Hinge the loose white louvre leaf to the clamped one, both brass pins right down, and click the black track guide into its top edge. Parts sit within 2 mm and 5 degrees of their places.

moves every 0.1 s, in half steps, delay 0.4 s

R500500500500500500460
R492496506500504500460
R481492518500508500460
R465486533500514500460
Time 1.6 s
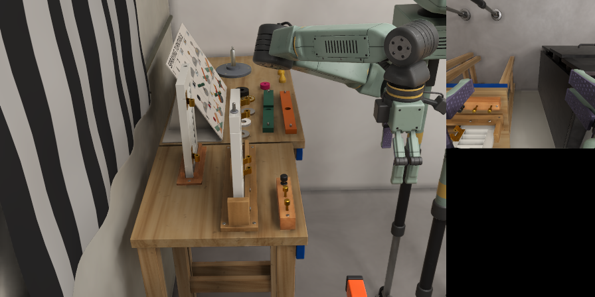C530 R577632453500600500496500400120e525594524

R449480545500520500460
R438474554500526500460
R430472563500530500460
R427472565500530500463
R427470565503530500500
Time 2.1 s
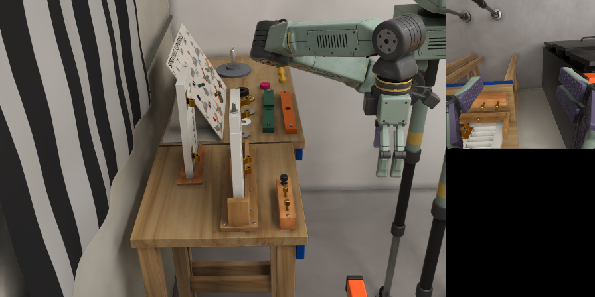C530 R571630458500600500488500401096e523594529

R425470567503532500500
R425470567501532502500e521482591
R427470563500530500500e531472588
R426470564500530500500
R426472564501530502500
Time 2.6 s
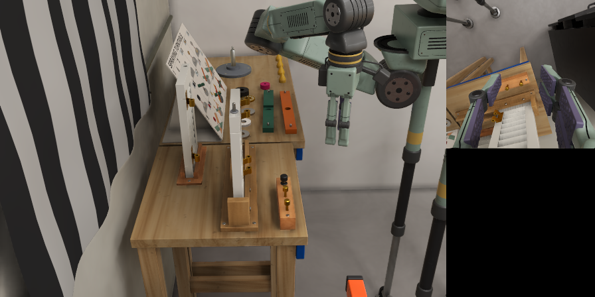C530 R549621478500600500458500409046e522594557

R427472565503532500500
R427470565503532500500e525490551
R427470565501530502500e542470553
R425476567501530502500e540472547
R425484567501530502500
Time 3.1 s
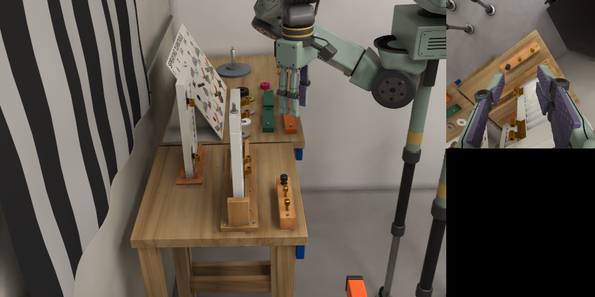C530 R529613496500600500433500426046e529591578

R422492566500532500500
R421498568500532500500
R422500569501530502500
R424500568501530502500
R424504568501532502500
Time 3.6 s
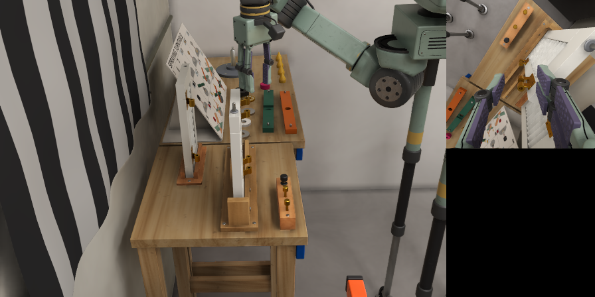C530 R508607514501600500414500448046e537587589

R421506568501532502500
R422508566501530502500
R424510565501530502500
R430510560501528502500
R437508555501524502500
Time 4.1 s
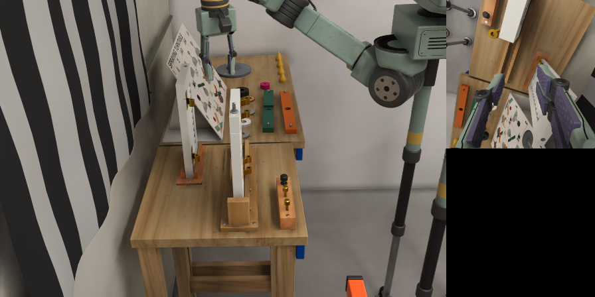C530 R487608534501600500403501476046e539589594

R451506541501520502500
R465504527501514504500
R481502512501506504500
R492500503501502502500
R497500500
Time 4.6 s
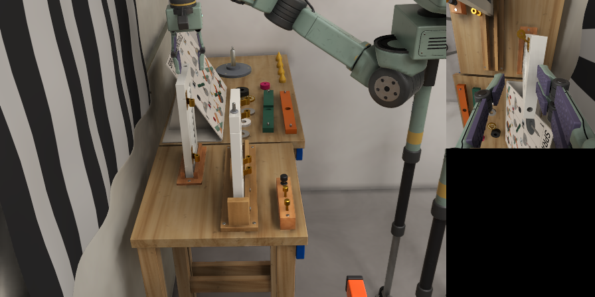C530 R469610550501600500400501501046e537590592

hold
R500500500500500500492
R499508498
R500522497
R499534498
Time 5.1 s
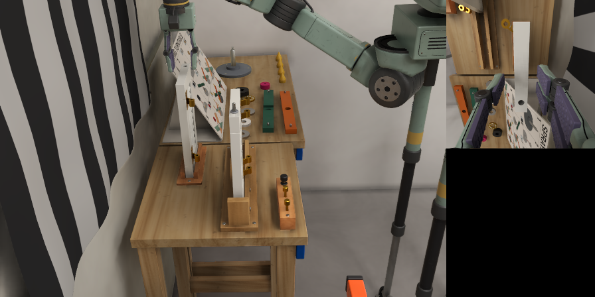C530 R467610552500600500400500504046e537590591

R499542498
R499540498
R499532498
R500520500
hold
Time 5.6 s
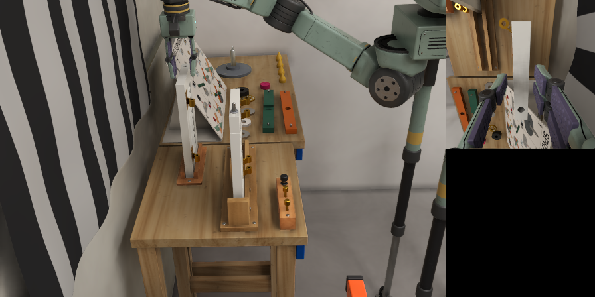C530 R467617551500600500400500504038e537593594

hold
R500498500500500500462
hold
hold
hold
hold
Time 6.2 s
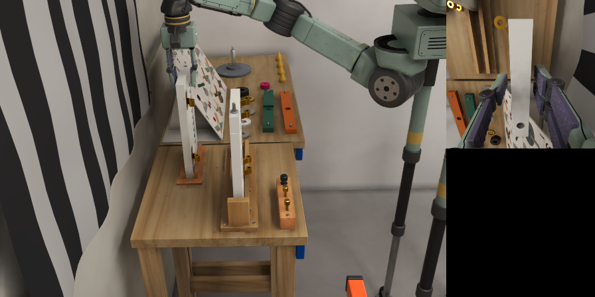C530 R467622551500600500400500504038e537596596

hold
hold
hold
R500484500
R500466500
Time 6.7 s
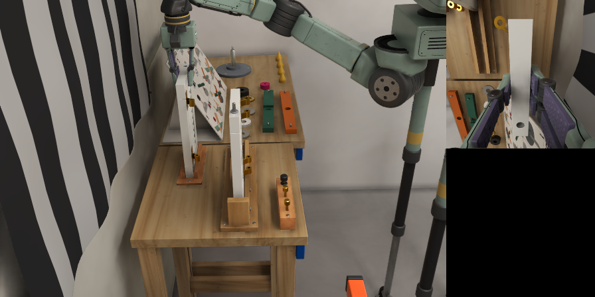C530 R467621551500600500400500504022e537596596

R508448497
R523440494
R553458486
R579484481
R594500480
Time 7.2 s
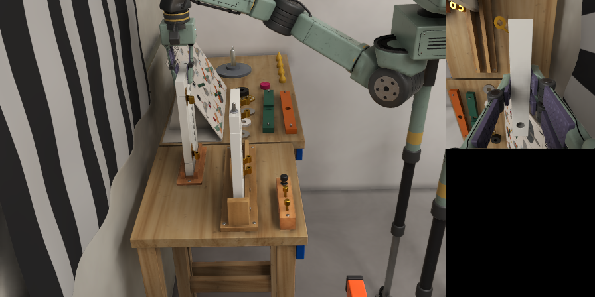C530 R467617551500600500400500504022e537592593

R598504479
R591504479
R575502482
R556502487
R537502491
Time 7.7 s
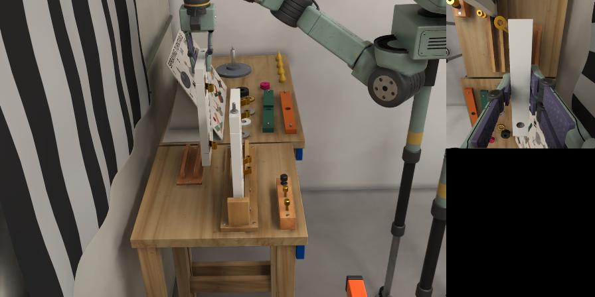C530 R485611547499600500400499504022e546590603

R518500496
hold
hold
R500498500
hold
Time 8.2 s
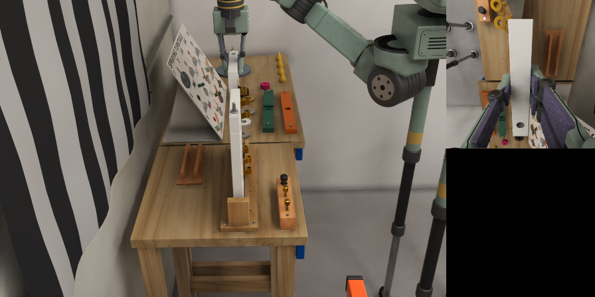C530 R501612543500600500400500504022e551590607

R502502499
R502508499
R500510500
R500508500
R500508500
R500508500
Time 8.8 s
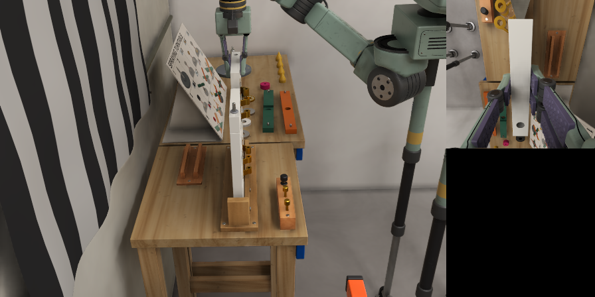C530 R501613543500600500400500504022e551590608

R502510499
R502510499
R500510500
R500508500
R500508500
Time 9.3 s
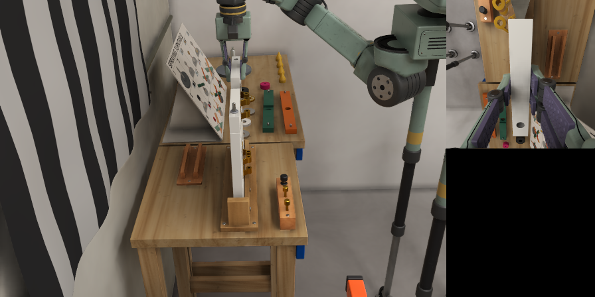C530 R501616543500600500400500504022e551591608

R500508497
R501508494
R501504492
R500500490
R499498488
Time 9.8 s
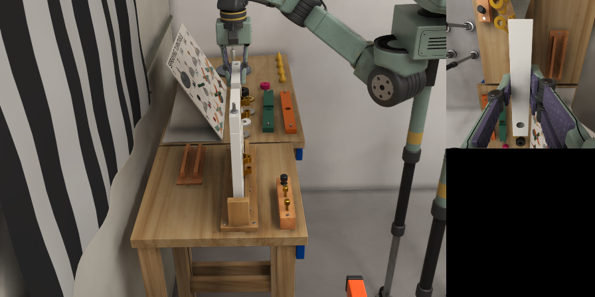C530 R501619542500600500400500504022e551593609

R499498488
R501498489
R501498489
R499498488
R500498490
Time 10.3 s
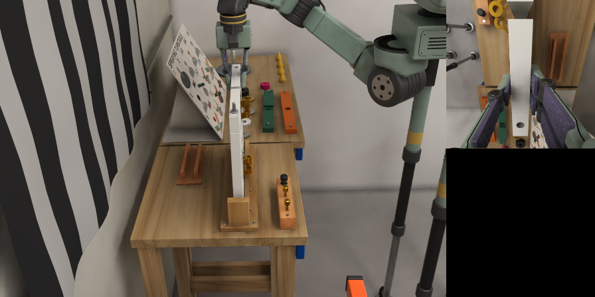C530 R501620540500600500400500504022e549593608

hold
hold
hold
hold
R500500503500500500514
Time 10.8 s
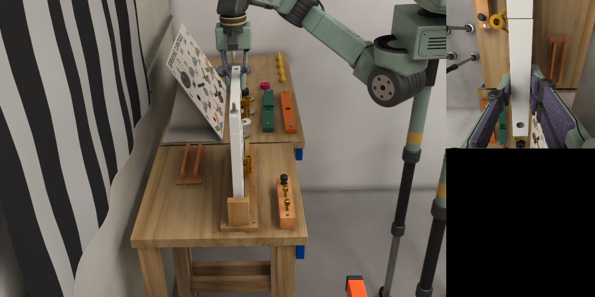C530 R501620537500600500400500504022e548592606

hold
hold
hold
R500498500
R500482500
R503464498500498500491
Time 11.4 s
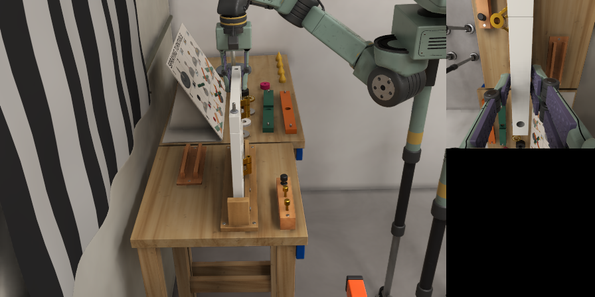C530 R501620538500600500400500504035e548593607

R517452489504494502500
R531448478508488504500
R554464462512480506500e507460477
R570490450516472508500e504464476
R569512445517468509500
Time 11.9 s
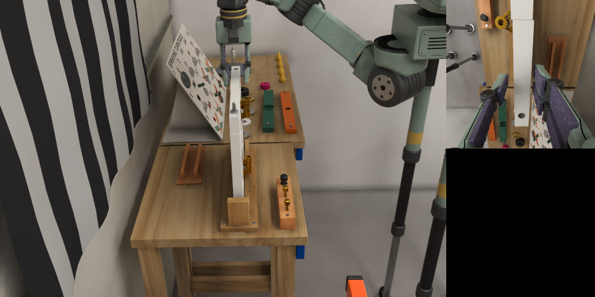C530 R502613537499600501400499502032e549589605

R557528450517470509500
R544548452516470508500
R534566453516470508500
R525580455517468509500
R520586454517468509500
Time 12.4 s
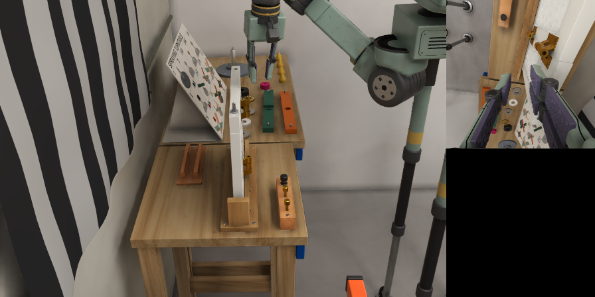C530 R519611524489598515403493476027e548580598

R518586455516470508500
R519584457516470508500e446530441
R521586455517468509500e441538432
R520586454516468510500e453522425
R520586454516468510500
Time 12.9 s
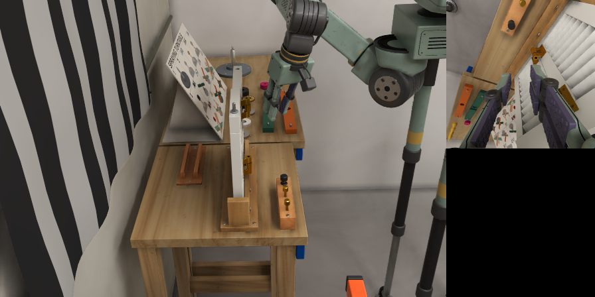C530 R526633511475593526415492448027e540580586

R519582457516468508500
R517576461513472507500
R516564465511476507500
R513550474509482505500
R508532484505488503500
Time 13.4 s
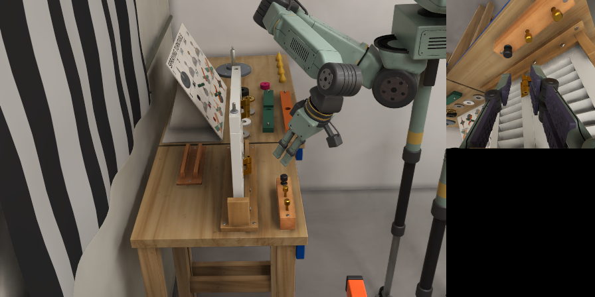C530 R531657499458585532435496424027e527586563

R504514492501494502500
hold
R500500500
hold
hold
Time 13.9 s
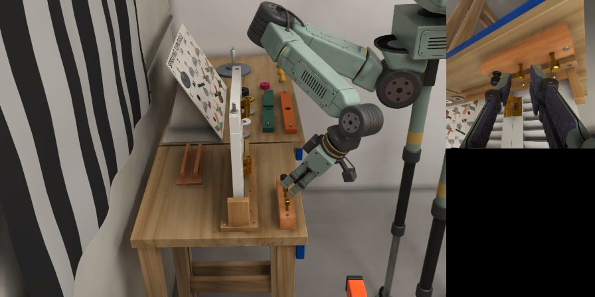C530 R534668493450581531447500415027e524589549

hold
hold
hold
hold
hold
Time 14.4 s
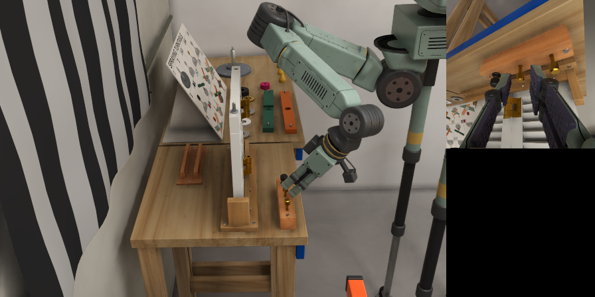C530 R534668493450581531447500415027e524589549

hold
hold
hold
hold
hold
hold
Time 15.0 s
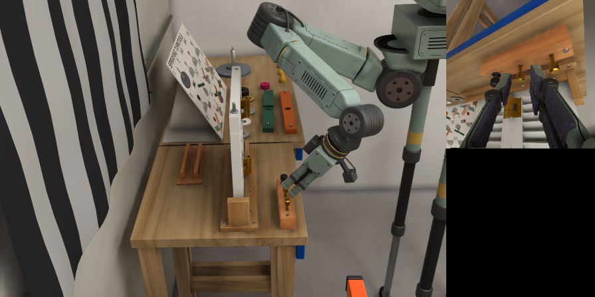C530 R534668493450581531447500415027e524589549

hold
hold
R492510503
R488520507
R486522508
R488520507
R494512505
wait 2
R502498499500500500473
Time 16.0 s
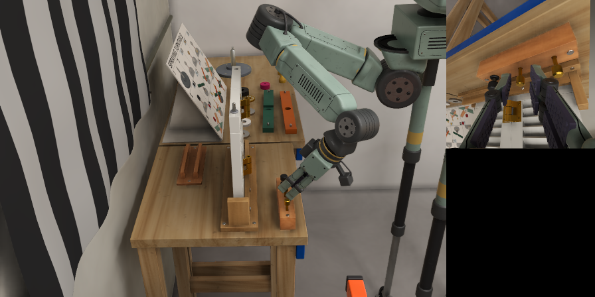C530 R531672494450581531447500415027e523591551

hold
R500500500
hold
hold
hold
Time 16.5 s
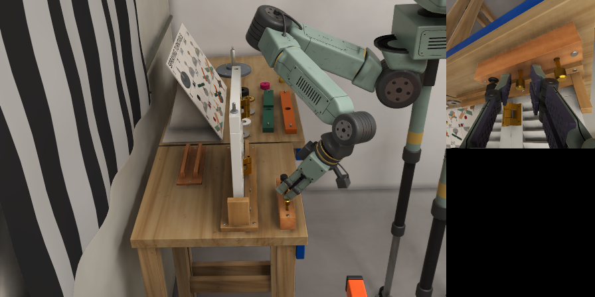C530 R531673495450581531447500415024e523591551

hold
hold
R500482500
R500462500
R498444501
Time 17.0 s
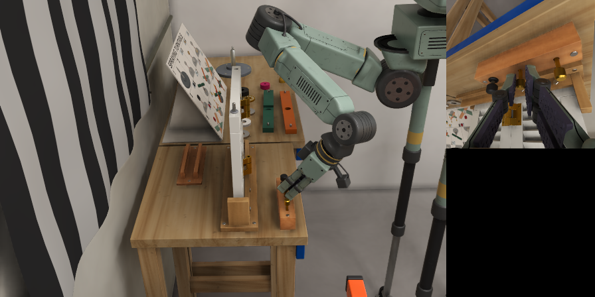C530 R531673495450581531447499415013e523591551

R497434502500496500500
R493426511502486499500e516484546
R486424521503478500500e512498567
R478424527501470502500e520500584
R476420531501466502500
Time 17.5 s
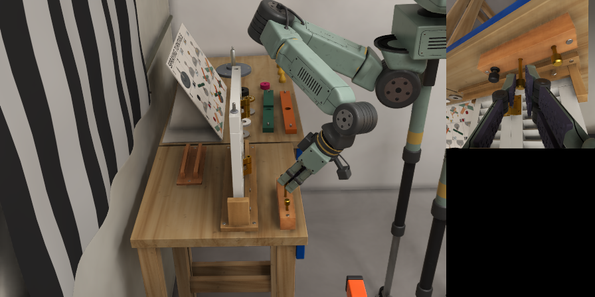C530 R531664495450581530447499415012e526586556

R478418533500464500500
R478420533500462500500
R476422531501462502500
R476422531501464502500
R476420531501464502500e532528569
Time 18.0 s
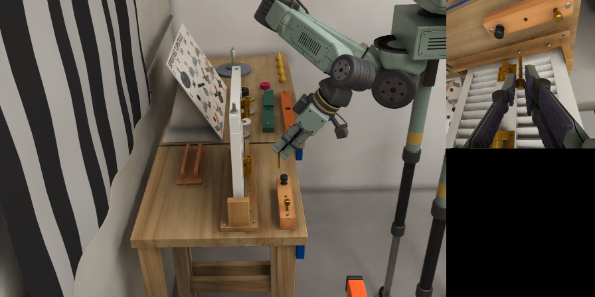C530 R527644500445581519467500405012e531585574

R476418531501464502500e543514568
R478420530500464500500e547508560
R476422531500464500500e536518548
R471440531500468500500e533516542
R464464529501476502500e530512535
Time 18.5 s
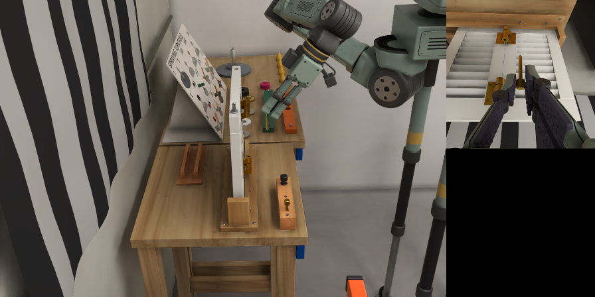C530 R520620510441581496506500400012e542593600

R466488522501488502500
R473506514
R485510507
hold
R500500500
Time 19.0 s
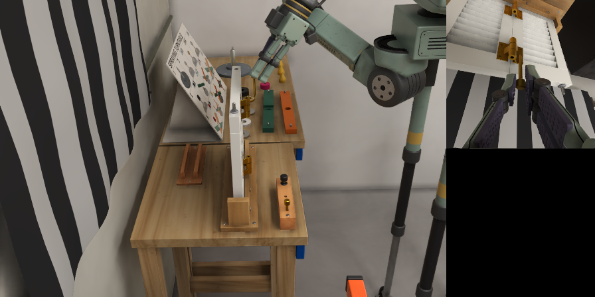C530 R512604518445581481533500406012e550597611

hold
hold
R502504499498500501500
R503510500497500502500
R501512502
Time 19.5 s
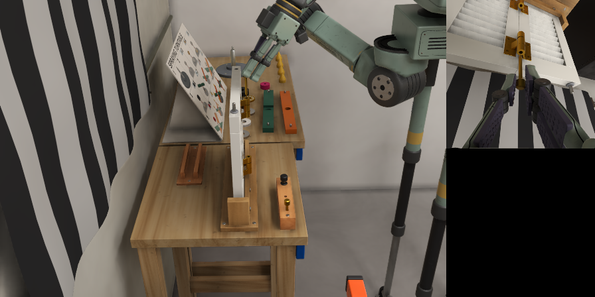C530 R510605520445581481534500406012e550598611

R500510500
R500510500
R500512500
R500514500
R499514498
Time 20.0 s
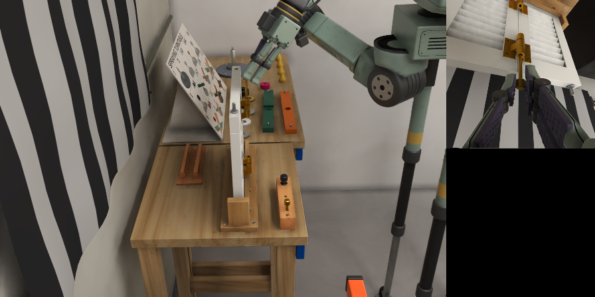C530 R510607520444580479534499406012e550600612

R499516498
R500516500
R500516500
R497516500
R497516500
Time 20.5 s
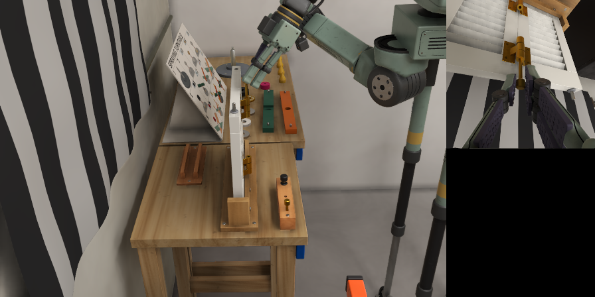C530 R510610520443580479533499406012e550602613

R500516500
R500516500
R500516500
R500516500
R499518498
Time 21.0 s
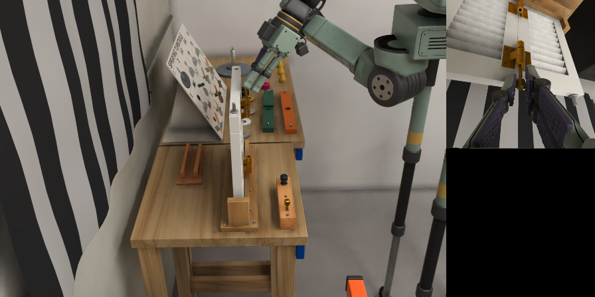C530 R510613520443580479534499406012e550603614

R499518498
R500516500
R500516500
R500516500
R497516500
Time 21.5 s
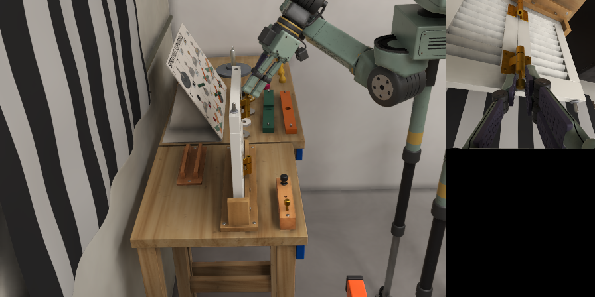C530 R510616520443580479533499406012e551605614

R497516500
R496518498
R496518498
hold
R496518498
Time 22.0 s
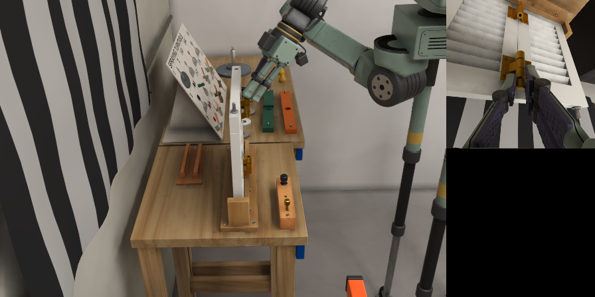C530 R510619520443580479534499406012e551607615

hold
hold
R499510498
R500504500502500496510
R500502500502500496508
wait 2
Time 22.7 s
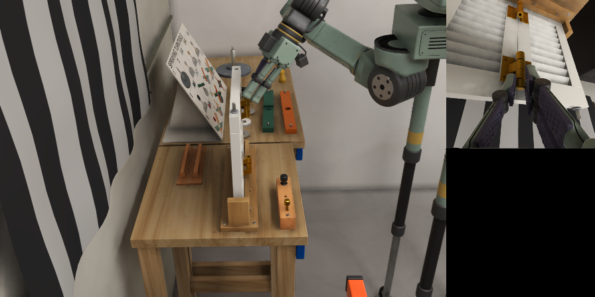C530 R510619520443579479533499406012e551607615

R503498500
R514490504
R526486507500498500506
R530502496500488500500
R528526481502478499500
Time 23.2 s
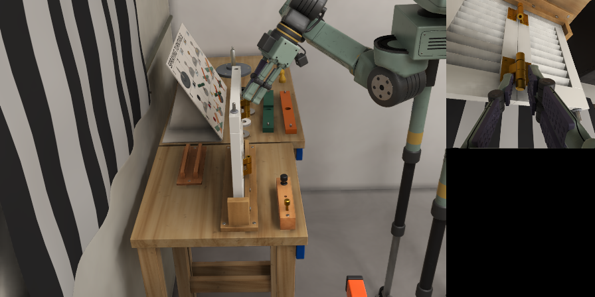C530 R510619520444580480533499406021e551606615

R522550467503472498500
R521564458505466496500
R518570455503464495500
R519570457503466495500
R519568457505464496500
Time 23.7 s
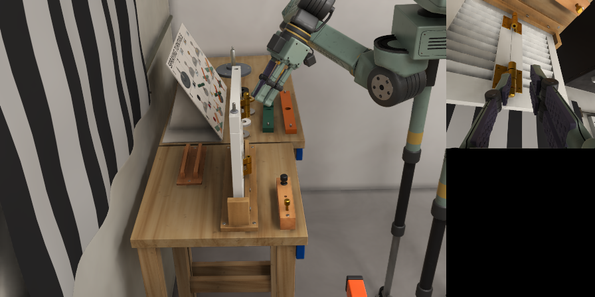C530 R517623517448581473546500411027e550611616

R521570455505464496500
R521570455503464498500
R519570457503464498500
R521570455503464495500e476558473
R519568457503464495500
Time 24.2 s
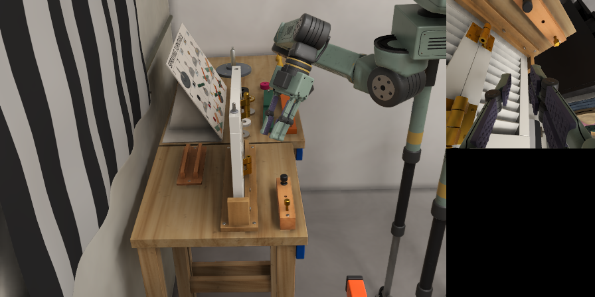C530 R522643504463584461574501432027e543624612

R517562461503468498500
R515552468503472498500
R511538476503480498500
R506524485502488499500
R504512492500494500500
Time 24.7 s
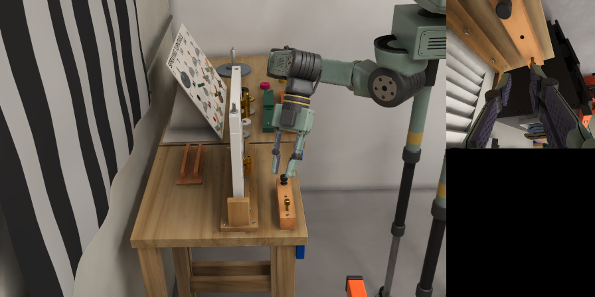C530 R527660493479587455591500458027e538636607

R502504499
hold
hold
R498510494
R497520490
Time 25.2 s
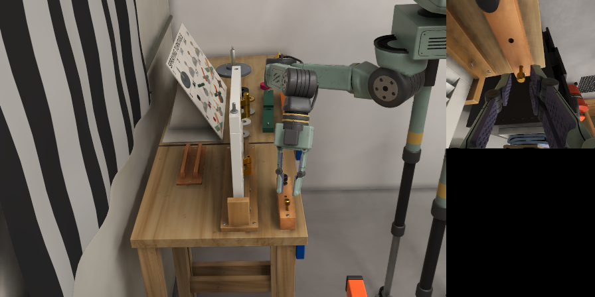C530 R529668488486587454596500471027e536642603

R496524488
R497520490
R498512494
hold
R500500500
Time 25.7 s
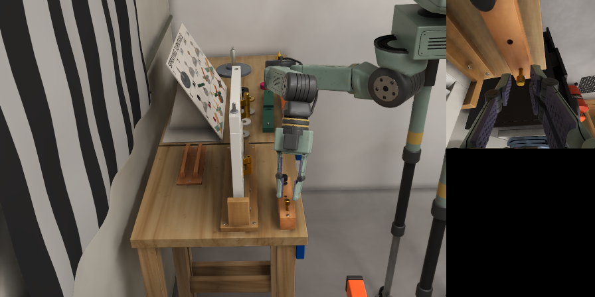C530 R529671487486587454596500471027e535643602

R500498500500500500473
hold
hold
hold
hold
hold
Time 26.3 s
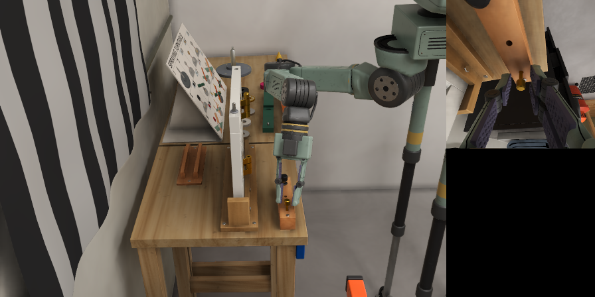C530 R529673486486587454596500471026e535644601

hold
hold
hold
hold
R500482500
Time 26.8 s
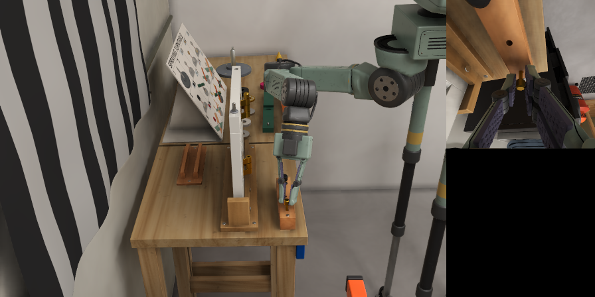C530 R529673486486587454596500471012e535644601

R500462500
R500446500
R498436504500504500500
R492444519500516500500
R486460531500526500500e510478515
R483470539500532500500e516484523
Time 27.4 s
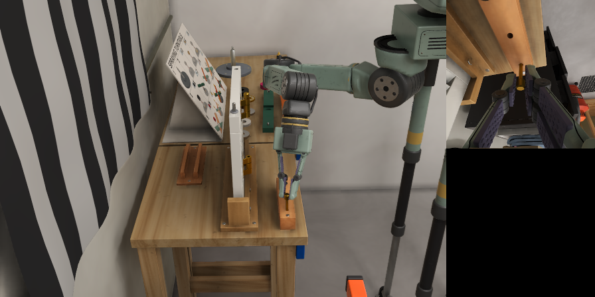C530 R529665486486587454596500470012e533639600

R481478540500536500500e519474524
R479478542500538500500
R481478543500536500500
R481478543500536500500
R481478543500538500500
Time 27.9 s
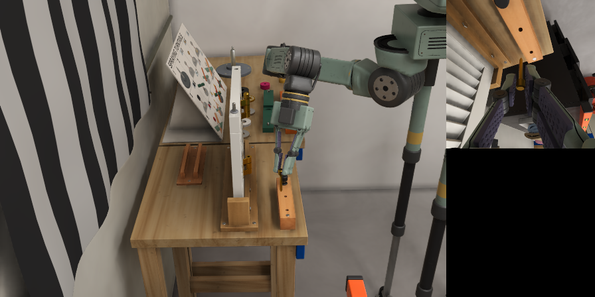C530 R525654494475587458585500448012e536631605

R481478543502538499500
R482478542502536499500
R482478545500536500500
R481480543501534502500
R474490541501530502500
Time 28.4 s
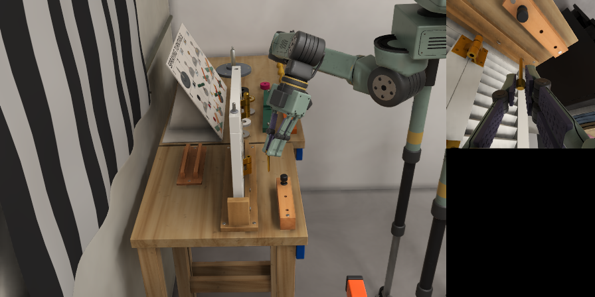C530 R520648506462587470562499421012e542623610

R468500533500524500500
R469510525500514500500
R474514515
R485510507
hold
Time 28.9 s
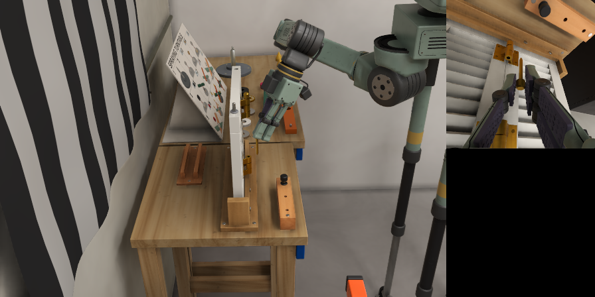C530 R513644517455587482536500407012e547618614

hold
R500498500
hold
hold
R500502500e497510500
R500508500501500502500
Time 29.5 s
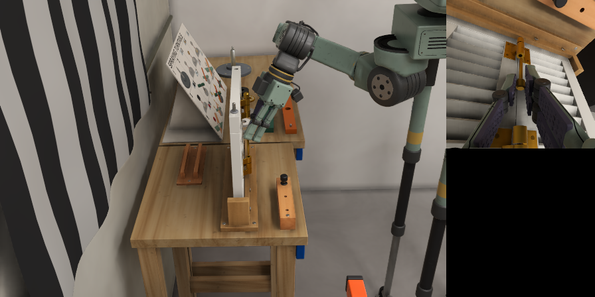C530 R509646520454587483534500406012e548619616

R501512502
R501512502503500500500
R500510500
R500510500
R500512500
R500514500
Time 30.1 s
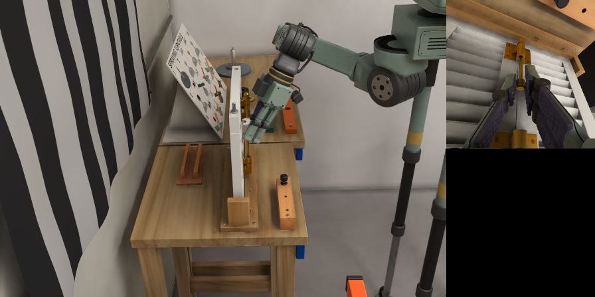C530 R510648520454587484534501406012e547621616

R500514500
R500514500500500500500
R500516500
R498516501
R499516498
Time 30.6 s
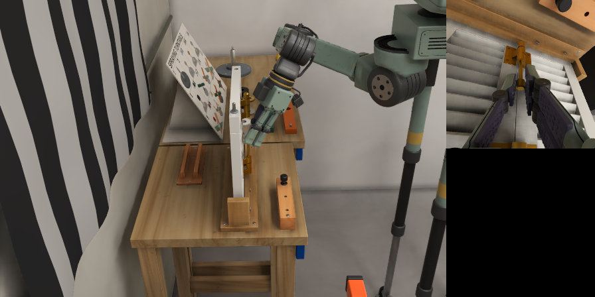C530 R510650520454587484534501406012e547622616

R499514498
R500516500
R500516500
R500516500
R500514500
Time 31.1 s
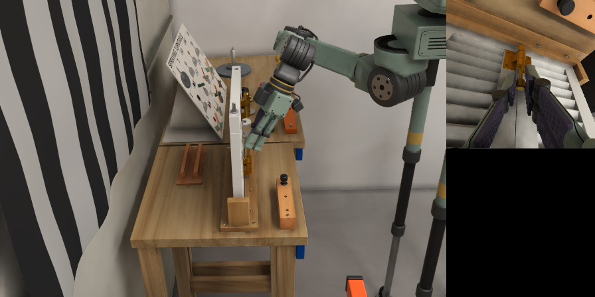C530 R510654520453587484534501406012e548623616

R500514500
R500516500
R500516500
R497516500
R497516500
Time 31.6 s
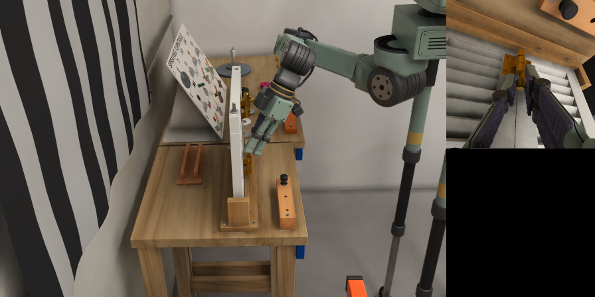C530 R510657520453587484534501406012e548625617

R497514500
R497514500
R496516498
R496518498
hold
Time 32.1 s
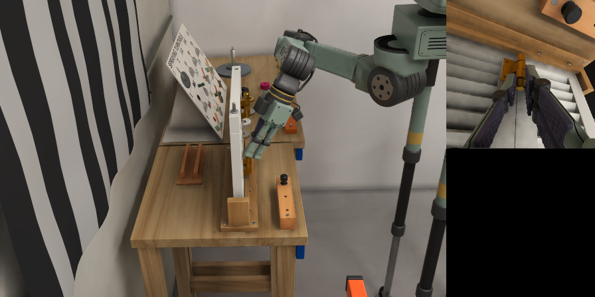C530 R510660520453587484534501406012e549627617

hold
R497510500
R500504500502500496510
R500502500500500497508
hold
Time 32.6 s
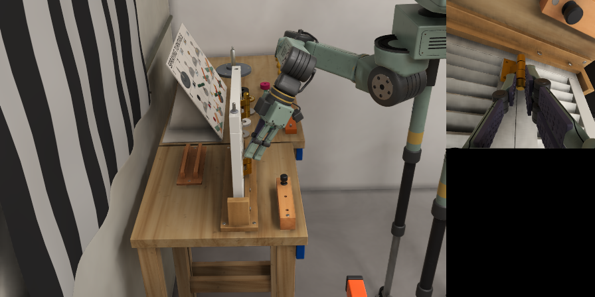C530 R510660520452586484534501406012e549627617

hold
R503498500
R512488503
R523480507502500499512
R531488501504502489500
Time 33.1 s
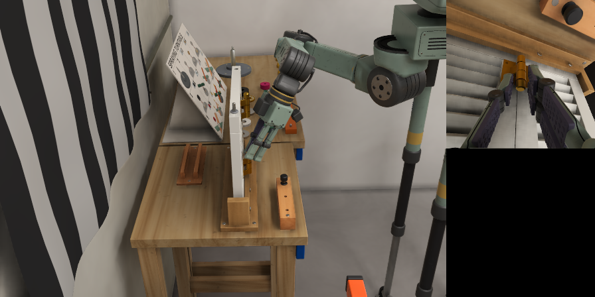C530 R510660520454587484534501406020e549627617

R535502490505506481500e473482475
R536516481506508472500e462486464
R535524477510508467500e454490458
R533528474511508466500e452492456
R533528474510508467500e458492454
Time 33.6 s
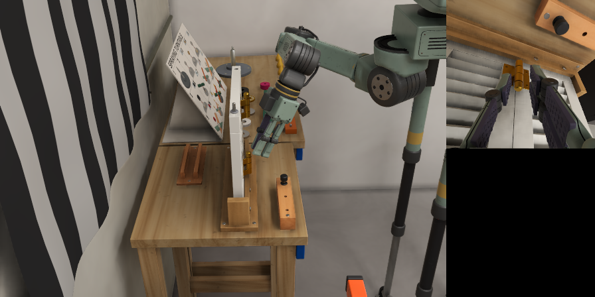C530 R516658519460591487532501405032e547623615

R531526475508508468500e469480461
R527522479506506472500e481468469
R519516485505504481500e487478480
R513510490503504488500
R506504495
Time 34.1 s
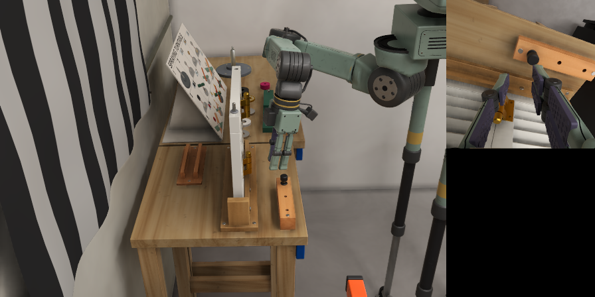C530 R526665513489599497525500403033e536619603

R503502500500500497500
hold
R500500500
R499502498
R500512500
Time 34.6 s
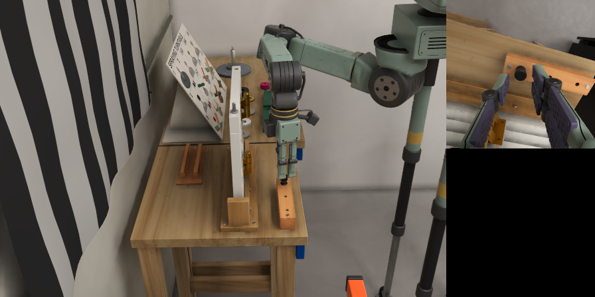C530 R529668510500600500522500403033e533617600

R500524500
R500526500
R503524500
R503514500
R500504500
hold
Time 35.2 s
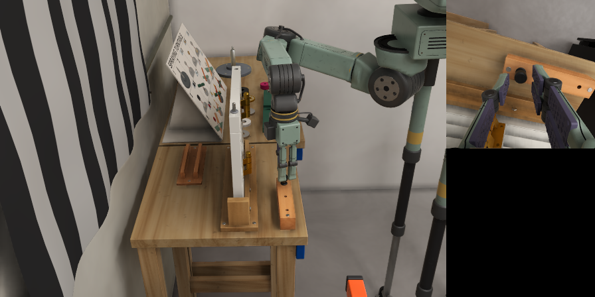C530 R529671510500600500522500403033e533619600

R500500500500500500467
hold
R500500500
hold
hold
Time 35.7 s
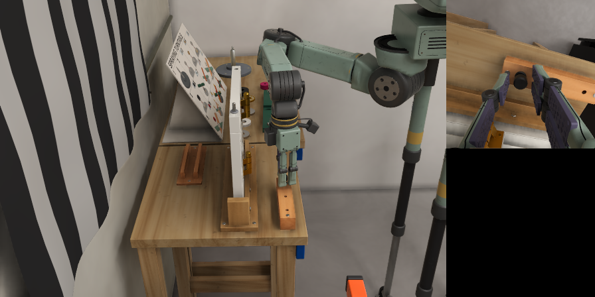C530 R529673510500600500523500403031e533620600

hold
hold
hold
R500484500
R500464500
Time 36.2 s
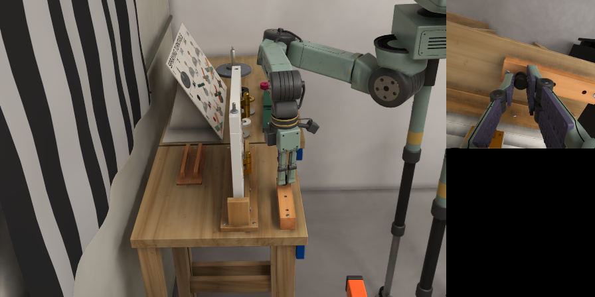C530 R529673510500600500523500403017e533620600

R498448504500502500500
R496438508500506500500
R492428522500516500500
R486422537500524500500e539440527
R480416546500530500500e554424533
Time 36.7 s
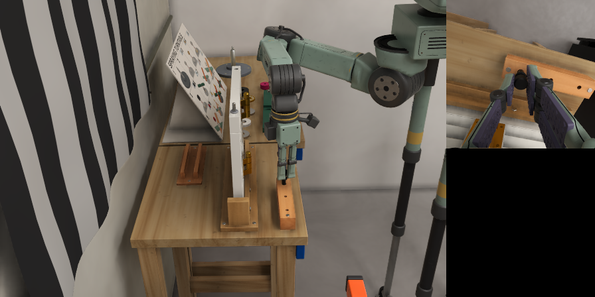C530 R529666511500600500522500402017e534616600

R480414549500534500500e553438532
R478414550500536500500e548454528
R478416550502536499500e543456519
R478416550502536499500
R478416550502534499500
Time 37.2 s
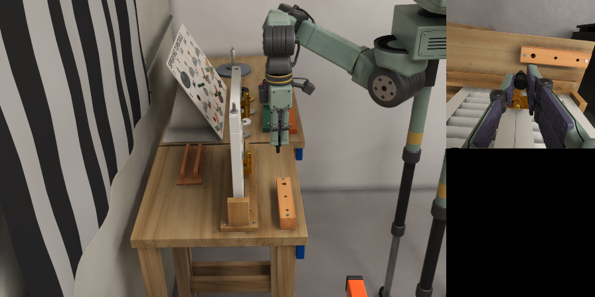C530 R525644521500600499499499400017e544601607

R478416550500534500500
R480414552500536500500
R480416552503536500500
R477416551503536500500
R469432545500534500500e525462490
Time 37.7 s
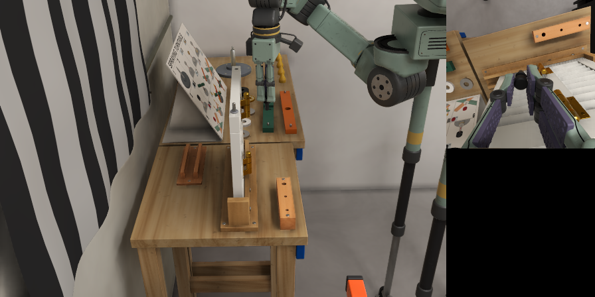C530 R520623533500600499469499405017e554592611

R461456538500530500500e511474489
R451482528503526500500e489496489
R448504518503522500500
R456512512501518502500
R468510508500512503500
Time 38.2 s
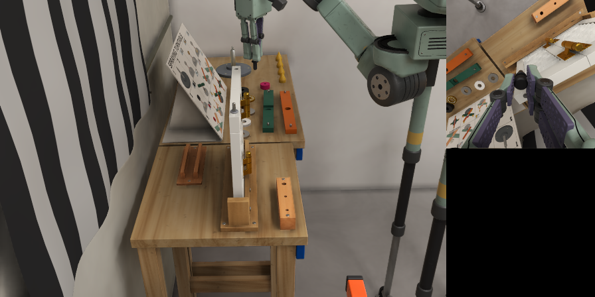C530 R513602546500600499439499421017e562582611

R484504505
R494502502500502500500
hold
hold
hold
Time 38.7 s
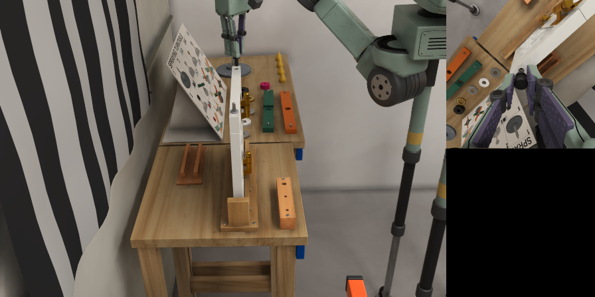C530 R502602551500600500427500432017e559582608

R502506499
R502510499
R502510499
R502510499
R500512500
R498512501
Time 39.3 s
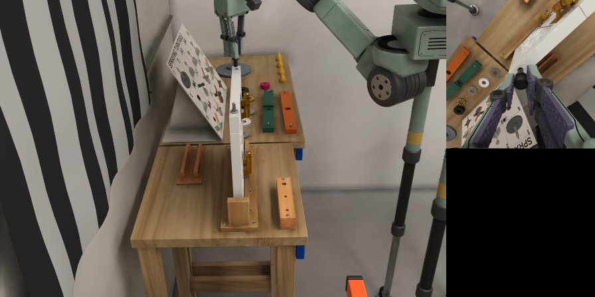C530 R502603551500600500427500432017e559582608

R500510500
R500510500
R500512500
R500512500
R500510500
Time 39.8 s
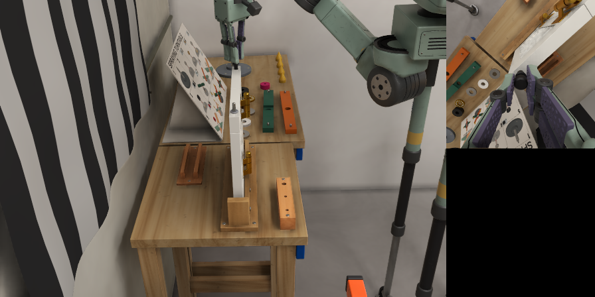C530 R502606551500600500427500432017e559583609

R500510500
R500512500
R500516500
R500522500
R500526500500500497500
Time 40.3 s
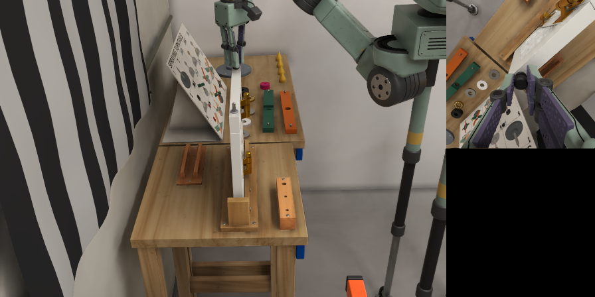C530 R502609551500600500427500432017e559585610

hold
R497524500
hold
hold
R499512498
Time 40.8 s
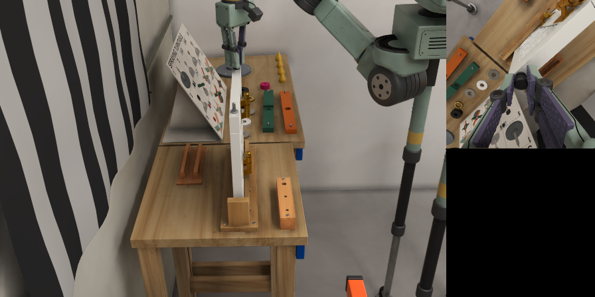C530 R502609551499600500426499432017e559585611

R499502498
R500500500
R500498500
hold
hold
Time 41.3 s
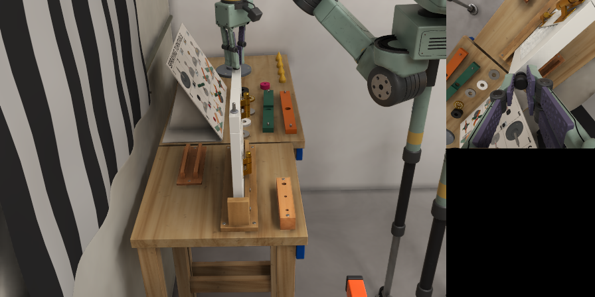C530 R502609551500600500426500432017e559585610

R502498499
hold
hold
R500500500
R500500500500500500515
R500502500
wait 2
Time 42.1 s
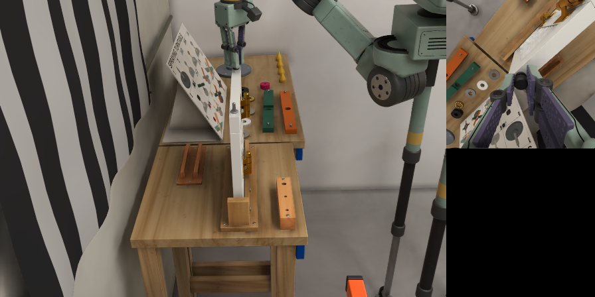C530 R502609551500600500426500432017e559585610

R500498500
R500486500
R503472500500500500528
R512462499
R524460499
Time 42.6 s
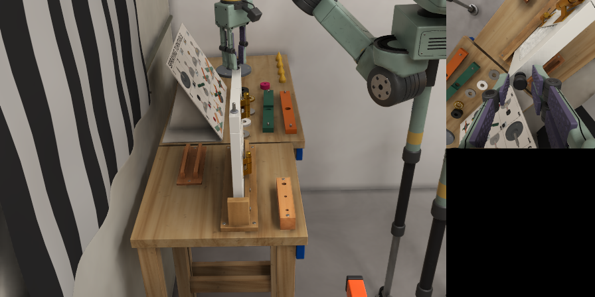C530 R502609551500600500426500432032e559585610

R541472501
R550486499
R544494498
R530496499
R516498500
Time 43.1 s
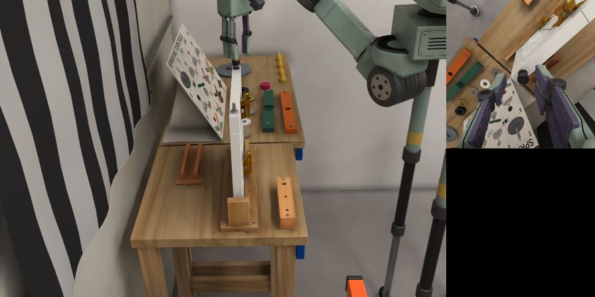C530 R506601550500600500426500432049e561581609

Re506494501
hold
hold
hold
hold
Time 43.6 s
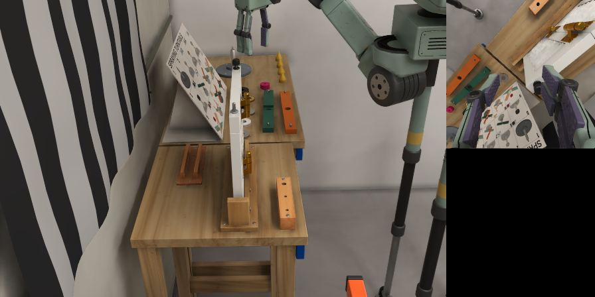C530 R514599550500600500426500432060e565580612

hold
hold
hold
hold
hold
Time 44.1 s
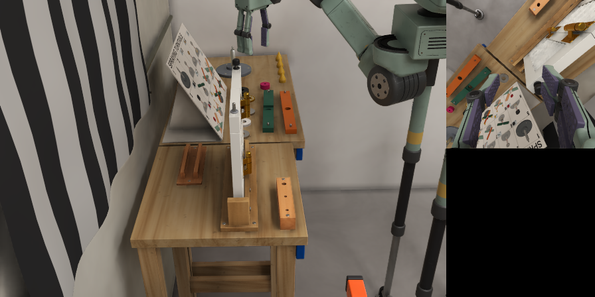C530 R514599550500600500426500432060e566580611

hold
hold
hold
hold
hold
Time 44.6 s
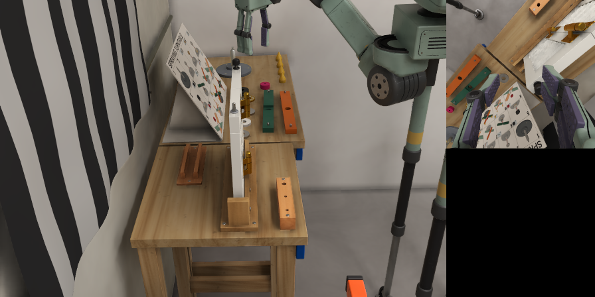C530 R514599550500600500426500432060e566580611

done
